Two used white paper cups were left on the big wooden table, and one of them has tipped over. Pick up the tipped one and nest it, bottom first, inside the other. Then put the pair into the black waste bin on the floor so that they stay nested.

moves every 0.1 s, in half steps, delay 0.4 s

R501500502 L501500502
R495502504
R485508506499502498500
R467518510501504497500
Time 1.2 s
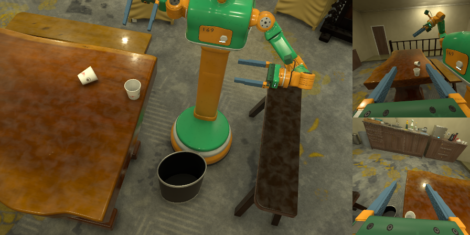C555 R467691481477550417403492522080e457694562 L556712451404508526526498597080e623734478

R450528515502506495500
R433540522501510493500
R421550528501512493500
R414558533505516491500
R409564537506520489500
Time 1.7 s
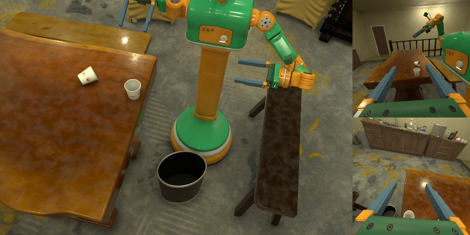C555 R460695482477551417403494524080e457700563 L556712451404508526526498597080e623734478

R411570541505522487500
R413576547507522486500
R418580553509524485500
R424582555509528485500
R431586556508530483500
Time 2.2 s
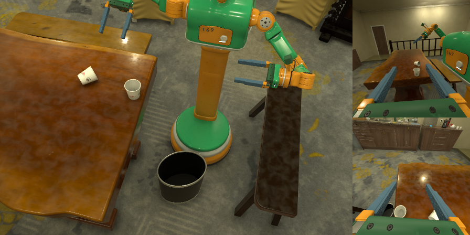C555 R436711490472556422407503536080e466711574 L556712451404508526526498597080e623734478

R437590560509530481500
R444594562511532480500
R450598561511534480500
R460602559510534478500e498510496
R468606556512534477500e495514493
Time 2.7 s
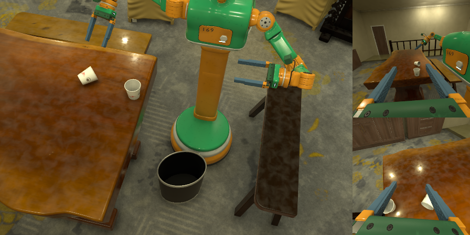C555 R416735504466566433419515557080e471715577 L556712451404508526526498597080e623734478

R477608547511532480500
R487608536509528481500
R497588523509522485500
R501560513506512493500
R503532507504506498500
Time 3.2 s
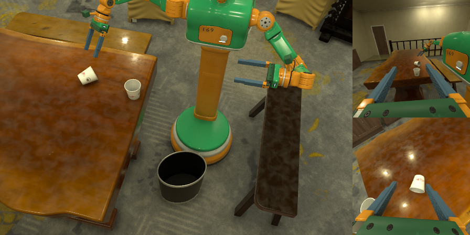C555 R406764518464578450443524579080e471718576 L556712452404508526526498597080e623734478

R502510505
hold
hold
hold
hold
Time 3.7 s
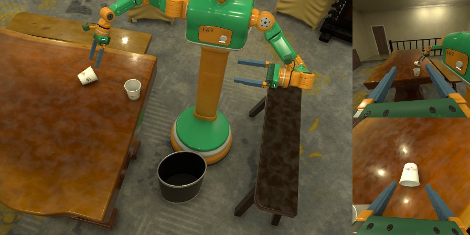C555 R405779520464583457453524585080e470720574 L556712451404508526526498597080e623734478

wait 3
R500506496
R497518488500498500500e493514488
R493532479499498498500
R489542474
R487542475
R489536479
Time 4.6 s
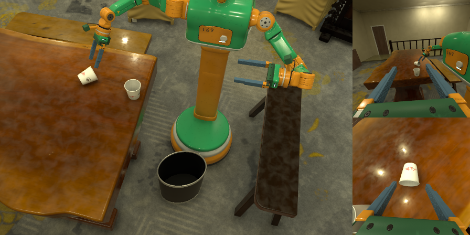C555 R405780520464583457453524585080e469722573 L556712452404508526526498597080e623734478

R493524488
R496512495
R499504498
hold
hold
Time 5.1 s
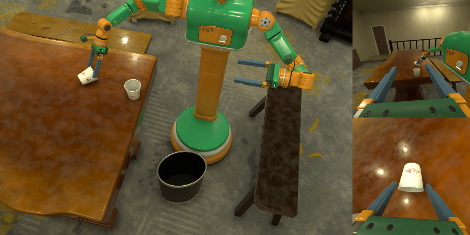C555 R401790513465583457452524585080e464725566 L556712451404508526526498597080e623734478

hold
R503500501500498500497
hold
R501498502500500500497
R501498502
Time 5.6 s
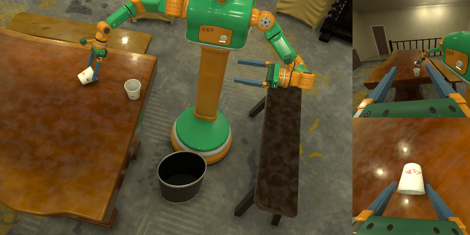C555 R401791513465583457452524585080e463726566 L556712451404508526526498597080e623734478

R503500501500500500497
R503500501
hold
hold
hold
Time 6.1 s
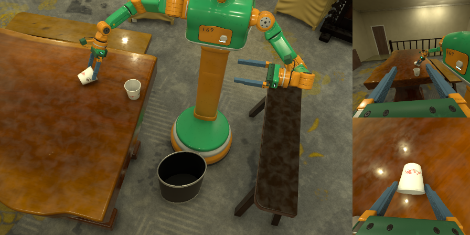C555 R401791513465583457452524584073e463726566 L556712451404508526526498597080e623734478

R501498502500500500497
R501498502500500500496
R501500502500500500508
R503500501498500501508
hold
hold
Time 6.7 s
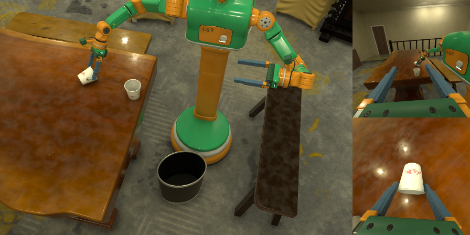C555 R401791513466583457452524584070e463726566 L556712451404508526526498597080e623734478

hold
hold
R501500502500500500508
R502500499
hold
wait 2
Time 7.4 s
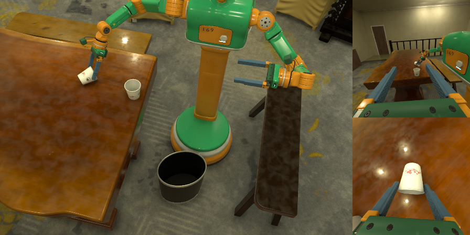C555 R401791513465583456452525584069e463726566 L556712451404508526526498597080e623734478

R503500501500500500508
hold
hold
hold
hold
R501500502500500500508
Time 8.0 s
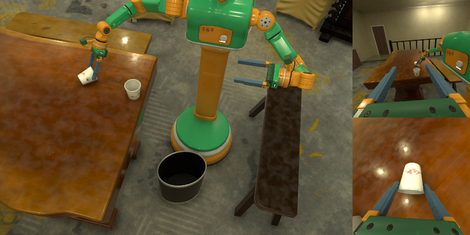C555 R401791513465583456452524584067e463726566 L556712451404508526526498597080e623734478

hold
hold
hold
hold
hold
R501500502500500500508
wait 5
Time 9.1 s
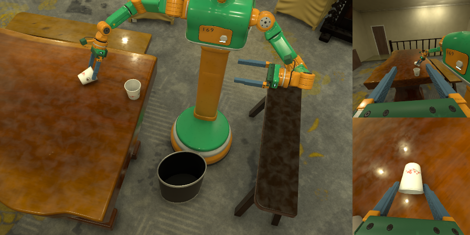C555 R401791513466583456452525584066e463726566 L556712451404508526526498597080e623734478

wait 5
R506484499500502500500
R512462497500506496500e503486512
R525438491497512484500e498478512
R538420483494520470500e495470509
R549420477493528459500e486470497
R554430474493532453500
R558444473491536449500
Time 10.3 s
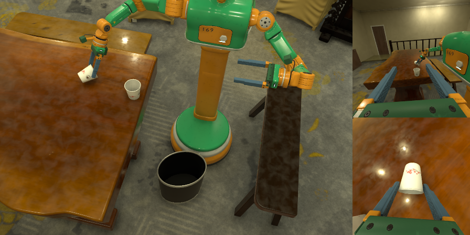C555 R404784512468585458458527587065e464723568 L556712451404508526526498597080e623734478

R558454473490536448500
R558460473490536448500
R560466472490536448500e491498489
R560472474490536448500e493504490
R559476474490536448500e494504492
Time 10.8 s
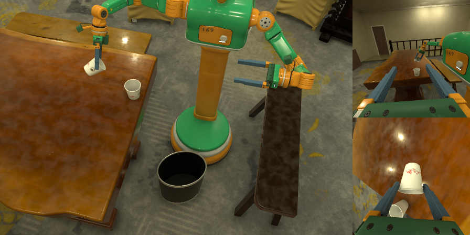C555 R418766505492591459503542591065e460716566 L556712451404508526526498597080e623734478

R560482474490536448500e500502500
R560486474490536448500e507510506
R562492473490536448500
R564498472493536449500
R565504474492534451500
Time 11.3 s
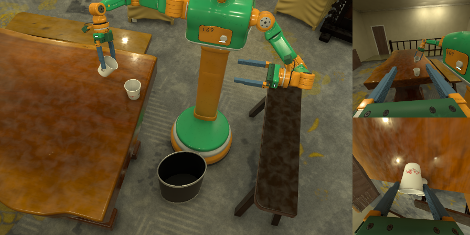C555 R433760498517585450553535577065e459716565 L556712451404508526526498597080e623734478

R564510476492530456500e526522519
R553510481495522467500e522520515
R536506487498514479500e512512508
R519504494
R506502499498502496500
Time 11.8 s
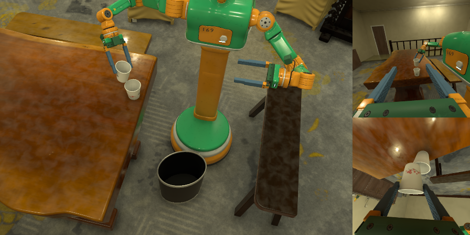C555 R450760490533569435585508552065e464720569 L556712451404508526526498597080e623734478

R503500501
hold
hold
R503506501
R503514501
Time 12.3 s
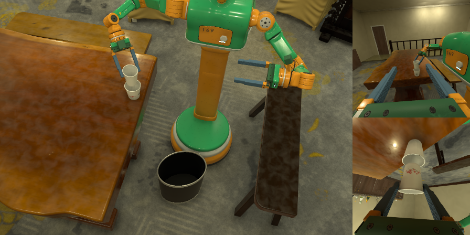C555 R455762488535565432589500546065e466722570 L556712451404508526526498597080e623734478

R503526503
R503540503
R501546502
R501544502
R501540502e501516493
R501536502e503518492
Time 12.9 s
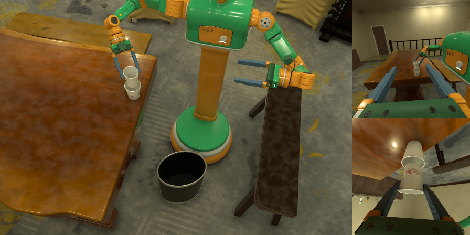C555 R456766488535564432589500546065e466723570 L556712451404508526526498597080e623735478

R502526504
R502514504
R501506502
R501502502500500500515
hold
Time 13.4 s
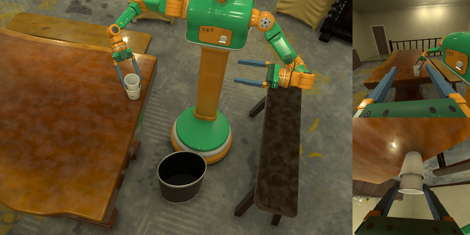C555 R456777488535564432589500546065e466727568 L556712451404508526526498597080e623734478

hold
hold
hold
hold
R496502506503496503500
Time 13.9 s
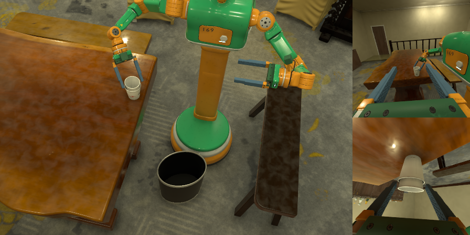C555 R456779489535564432589500546080e466727568 L556712451404508526526498597080e623734478

R492504512509492505500
R488510518516482512500
R487516521525472522500
R490520517531464526500
R495520509534462527500
R500518500531468526500
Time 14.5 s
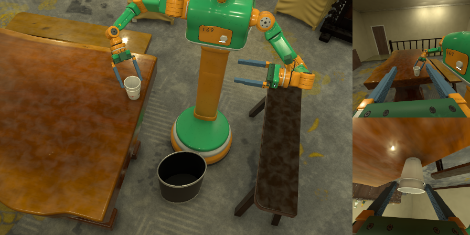C555 R454780491536571439585501553080e463725566 L556712451404508526526498597080e623734478

R506516493525474522500e468462451
R509510490515484513500e476468460
R509506492504492505500e488482477
R507502497
R502498499500500500497
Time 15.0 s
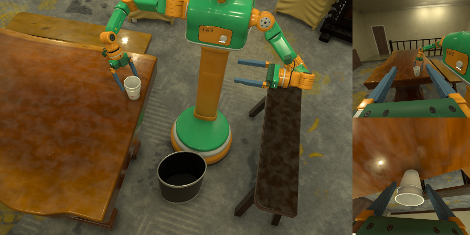C555 R452785492531591474564500577080e452714554 L556712451404508526526498597080e623734478

hold
hold
R503500501498500501497
hold
R501500502500500500497
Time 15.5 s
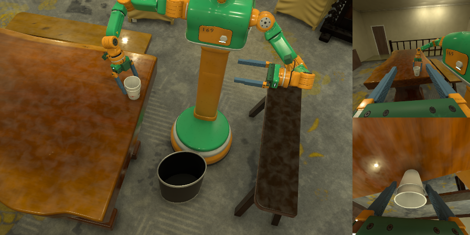C555 R453786491530593478561499579077e450711550 L556712452404508526526498597080e623734478

hold
R501500502500500500497
hold
hold
R508484499501498502500 L491492508499504507500
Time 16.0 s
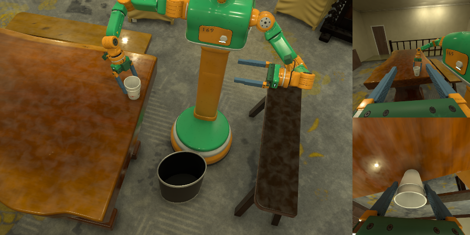C555 R453786491530593477561500579073e450712550 L556712451404508526526498597080e623734478

R520468491501492502500 L476484515497510514500
R541452480500476504500 L461470526496518526500
R563440468500460509500 L446456537494524535500
R580444459499448513500 L441444545493528540500
R589456455499442513500 L444440551492528543500
R595470452499438513500 L452436556492528543500
R598480451499436513500 L461438556493528540500
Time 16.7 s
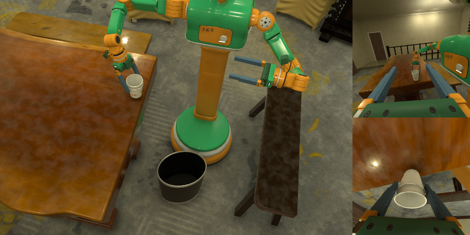C555 R460778487529594481550502586073e449710547 L549707456407495536535504593080e614738475

R603488451498438512500 L474454546496520530500
R605494450497438512500 L487470530497512519500
R607500449497440512500 L500484515
R608506448498442512500
R607510449498448510500 L505500502501500502500
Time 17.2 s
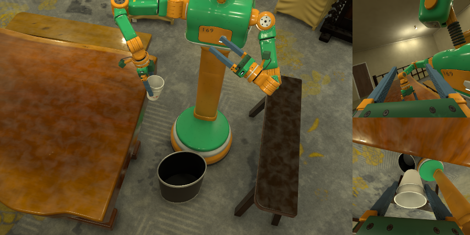C555 R484769474521598497496504600073e449700517 L534691469427467560553527580080e595742470

R597512453496456506500
R573512468497470503500
R548508479498482501500
R522504490
hold
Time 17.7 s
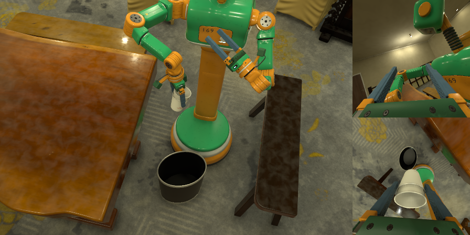C555 R511771460507600505445500583073e471697487 L534688472431463562554531578080e593742470

R501500502
hold
hold
hold
R499500503 L500500504
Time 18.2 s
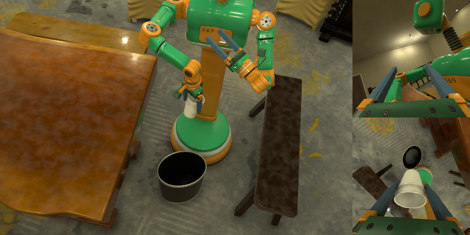C555 R520772456505600505435499576073e478699483 L534688472431463562554531578080e593742470

R497500503
hold
hold
hold
R500520500
R498544501
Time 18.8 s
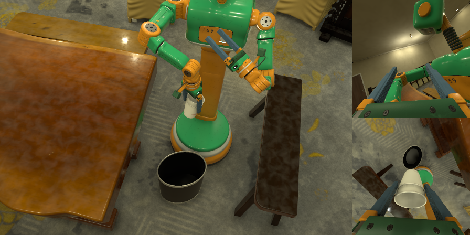C555 R520772456505600505435500576073e477699483 L533688472431463562554531578080e593742471

R496578500
R497608499
R496622500
R496618500498502501500e530566498
R496588500
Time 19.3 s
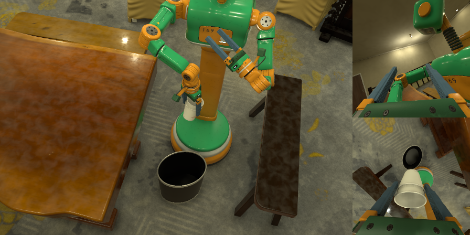C555 R520782455505600505435499576073e478704482 L533688472431463562554531578080e593742470

R498554501
R498526501
hold
R498500501498500501497
R501498502498500501500
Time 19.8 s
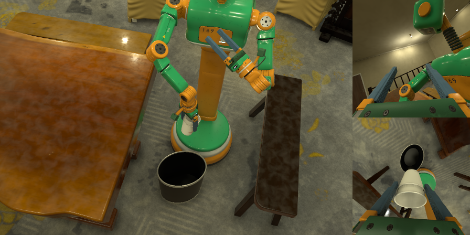C555 R519809455505600506435499576073e485720482 L533688472431463562554531578080e593742470

hold
hold
R499500503
hold
hold
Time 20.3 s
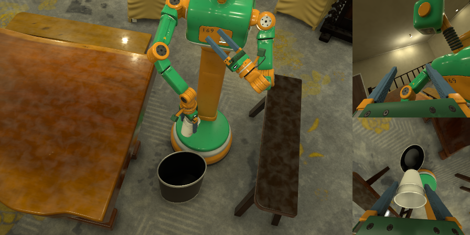C555 R519810455505600505435500576073e485721482 L533688472431463562554531578080e593742470

hold
R501504502 L500502504
R501510502e502512499 L500510504e497508499
R499516503e500520500 L501518502e497518497
R499522503e500526500 L501524502e498524496
R501530502e500532500 L499530503e499530498
R501536502e502540499 L499536503e499536498
R499542503e503544501 L502544504e500540500
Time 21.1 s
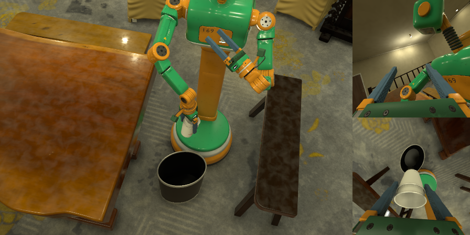C555 R519811455505600505435500576073e485723482 L533690472431463562554531578080e593744471

R499550503e505548502 L502550504e499542503
R501546502e504546500 L499546503e498540501
R501542502e502542499 L499542503e499538498
R501538502e500540500 L500540504e499538498
R501538502e500540500 L502538504e499538498
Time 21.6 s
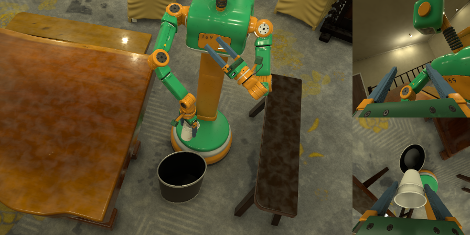C555 R519822455505600505435500576073e485734482 L534700472431463562554531578080e593755471

R499538503e500542500 L501538502e498538496
R498540501e500542500 L499542503e499538498
R500542500e503542501 L499542503e500540500
R501540502e502540499 L501540502e499538498
R501540502e500542500 L501540502e497540499
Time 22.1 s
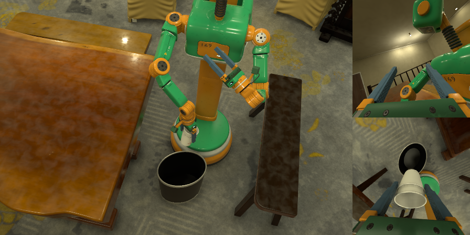C555 R519834455505600505435500576073e485745482 L534712472431463562554531578080e593766471

R499538503e500542500 L500538504e497538499
R499538503e500540500 L500538504e499538498
R501540502e502542499 L499542503e499538498
R501540502e502542499 L501542502e499538498
R501538502e500540500 L501538502e499538498
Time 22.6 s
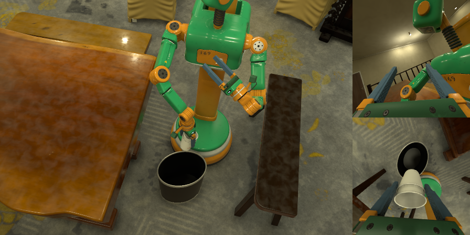C555 R519845455505600505435500576073e486757482 L534724472431463562554531578080e593778471

R499536503e500540500 L499536503e498538496
R499540503e500542500 L499540503e499540498
R500544500e503544501 L499544503e500542500
R501542502e502544499 L501542502e499540498
R501540502e500542500 L501542502e497540499
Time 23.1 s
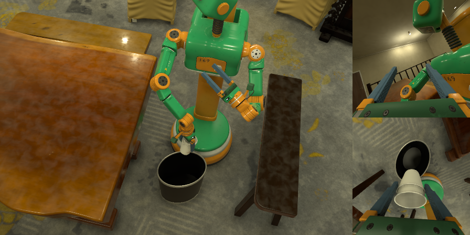C555 R519856455505600505435500576073e485768482 L534735472431463562554531578080e593789471

R498538501e500540500 L500540504e497538499
R499538503e502540499 L500540504e499538498
R501540502e502542499 L501540502e499538498
R501540502e502542499 L501540502e499538498
R501538502e500540500 L499538503e499538498
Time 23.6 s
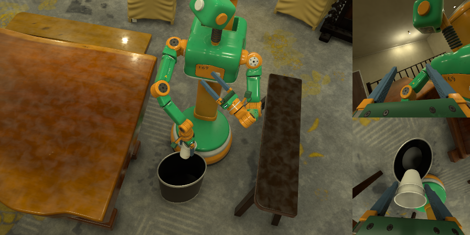C555 R519868455505600505435500576073e486779482 L533746472431463562554531578080e593800471

R501536502e500540500 L499538503e498538496
R498542501e500544500 L501542502e499540498
R498542501e500544500 L501542502e499540498
R501542502e502544499 L499542503e497540499
R501540502e502542499 L499540503e497540499
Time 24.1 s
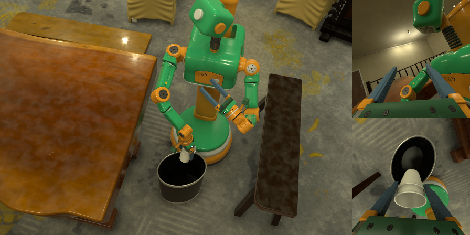C555 R519879455505600505435500576072e486790482 L533757472431463562554531578080e593811471

R501538502e500540500 L501538502e499538498
R500534500e500538500 L501536502e498536496
R498530501e497534499 L501530502e498534496
R499524503e497528499 L499524503e498528495
R501516502e500520500 L499516503e498518496
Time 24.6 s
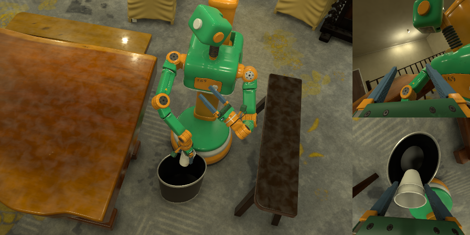C555 R519890455505600505435500576072e486802482 L533769472431463562554531578080e593823471

R501508502 L501508502e499508498
L502504504
hold
hold
hold
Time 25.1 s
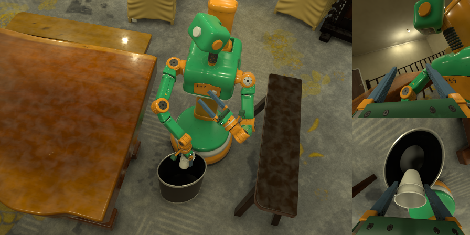C555 R519897455505600505436500576072e485808482 L533775472431463562554531578080e593829470

R498502501 L500502500
R498508501e502510499 L499508503e499506498
R501518502e502520499 L499518503e499518498
R501528502e502528499 L501528502e499528498
R500536500e500536500 L501536502e499534498
R500542500e503544501 L499544503e500540500
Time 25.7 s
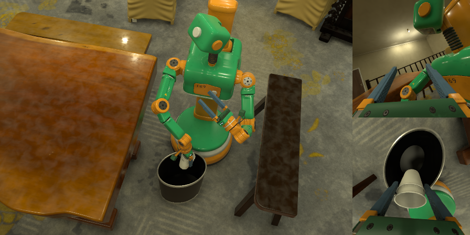C555 R519897455505600505435500576072e485809482 L534776472431463562554531578080e593830471

R501550502e505550502 L499552503e499544503
R501548502e504548500 L501548502e499542503
R501542502e503542501 L501542502e500540500
R500538500e500540500 L501540502e499538498
R500540500e500542500 L501540502e499538498
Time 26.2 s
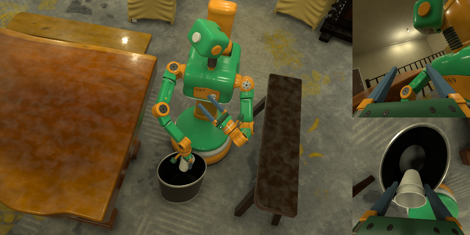C555 R519907455505600505435500576072e486820482 L533786472431463562554531578080e593841471

R499538503e500540500 L499538503e498538496
R501538502e500540500 L499538503e499538498
R500542500e503542501 L501542502e500540500
R500540500e502542499 L501540502e499540498
R501540502e500542500 L499540503e499540498
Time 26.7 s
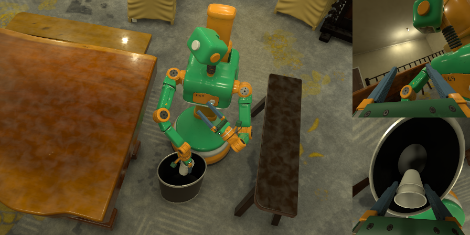C555 R519919455505600505435500576072e486831482 L534798472431463562554531578080e593852471

R501542502e500544500 L499542503e497540499
R498540501e500542500 L501540502e497540499
R500538500e500540500 L500540500e499538498
R500538500e500540500 L500540500e499538498
R501540502e500542500 L501540502e499540498
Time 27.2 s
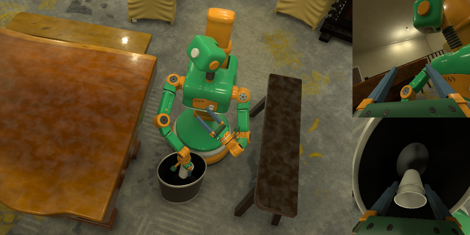C555 R519931455505600505435500576072e486843482 L533809472431463562554531578080e593863471

R501542502e500542500 L499542503e500542500
R500540500e500542500 L499542503e500540500
R498538501e500542500 L501540502e499538498
R498538501e500540500 L501538502e499538498
R500540500e502540499 L501540502e499538498
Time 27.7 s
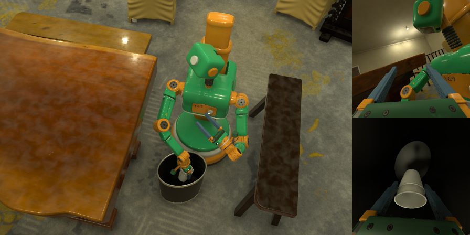C555 R519942455505600505435500576072e486854482 L534821472431463562554531578080e593875471

R500538500e500540500 L501536502e499538498
R501530502e496534500 L499530503e498534495
R501518502e496524500 L499520503e498526495
R500510500 L501510502
hold
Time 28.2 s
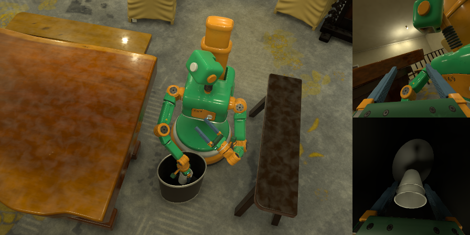C555 R519953455505600505435500576072e486865482 L534832472431463562554531578080e593886471

hold
hold
R499502503
R499510503
R501522502
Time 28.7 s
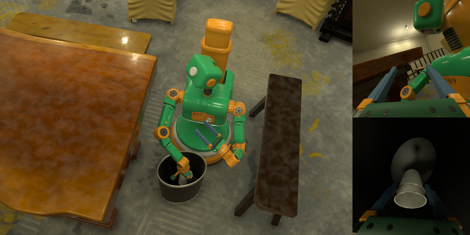C555 R519957455505600505435500576072e485868482 L534835473431463562554531578080e593889471

R501536502
R500546500
R498548501
R500542500
R500530500
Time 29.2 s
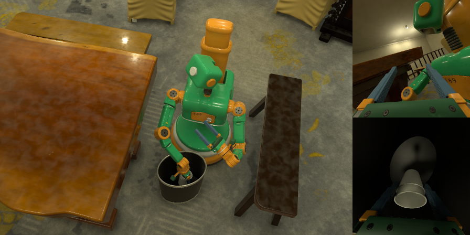C555 R519962455505600505435499576072e487871482 L534835472431463562554531578080e593889471

R498518501
R500508500
hold
hold
hold
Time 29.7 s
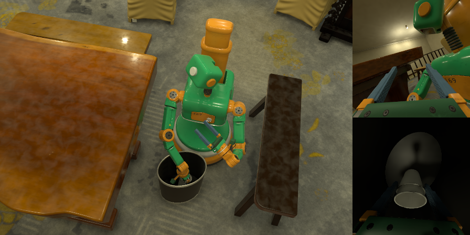C555 R519971456505600505435500576072e492879485 L534835472431463562554531578080e593889471

hold
R500500500500500500508
hold
hold
hold
R498496501
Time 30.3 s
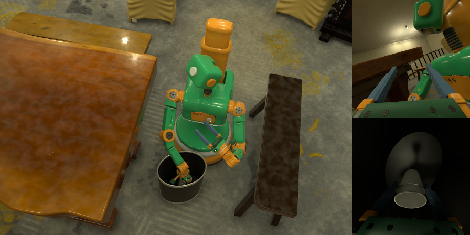C555 R519972455505600505435500576080e493879485 L534835472431463562554531578080e593889471

R500488500
R500472500
R501454502
R501436502
R502420499
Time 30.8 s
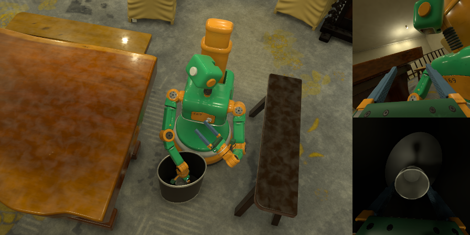C555 R519970455505600505435500576080e492878484 L534835472431463562554531578080e593889471

R500408500
R500402500
R500398500502498499500
R498398501
R497400499
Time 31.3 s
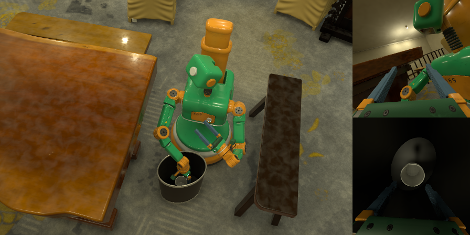C555 R519952455505600504436500577080e483865482 L534835472431463562554531578080e593889471

R497398497
R495400498e493442509
R494404496502498499500
R494420496
R497446499
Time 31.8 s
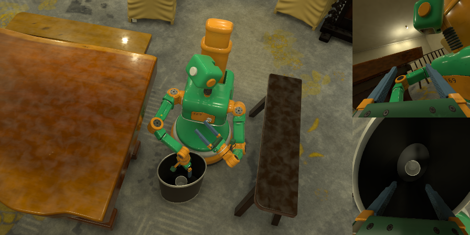C555 R518924454505600504436500576080e477848483 L534835472431463562554531578080e593889471

R498470501
R498488501
hold
hold
hold
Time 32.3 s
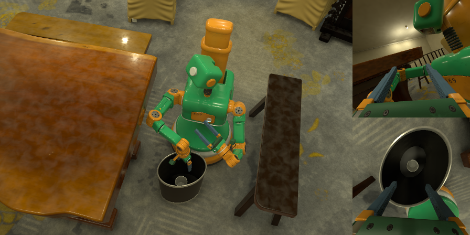C555 R517906453505600504435500576080e476839485 L534835472431463562554531578080e593889471

hold
hold
hold
hold
hold
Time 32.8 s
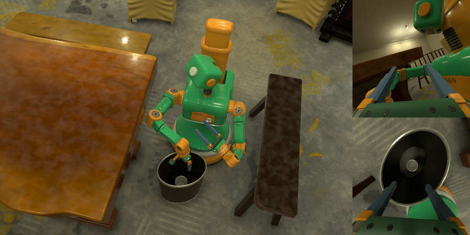C555 R516905453505600505435500576080e476838485 L534835472431463562554531578080e593889471

hold
hold
hold
hold
hold
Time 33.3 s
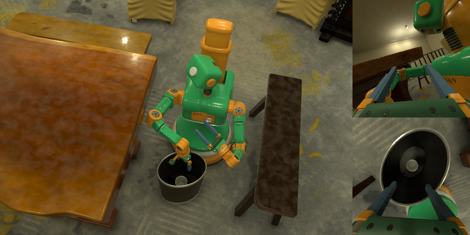C555 R516905453505600505435500576080e476838485 L534835472431463562554531578080e593889471

done
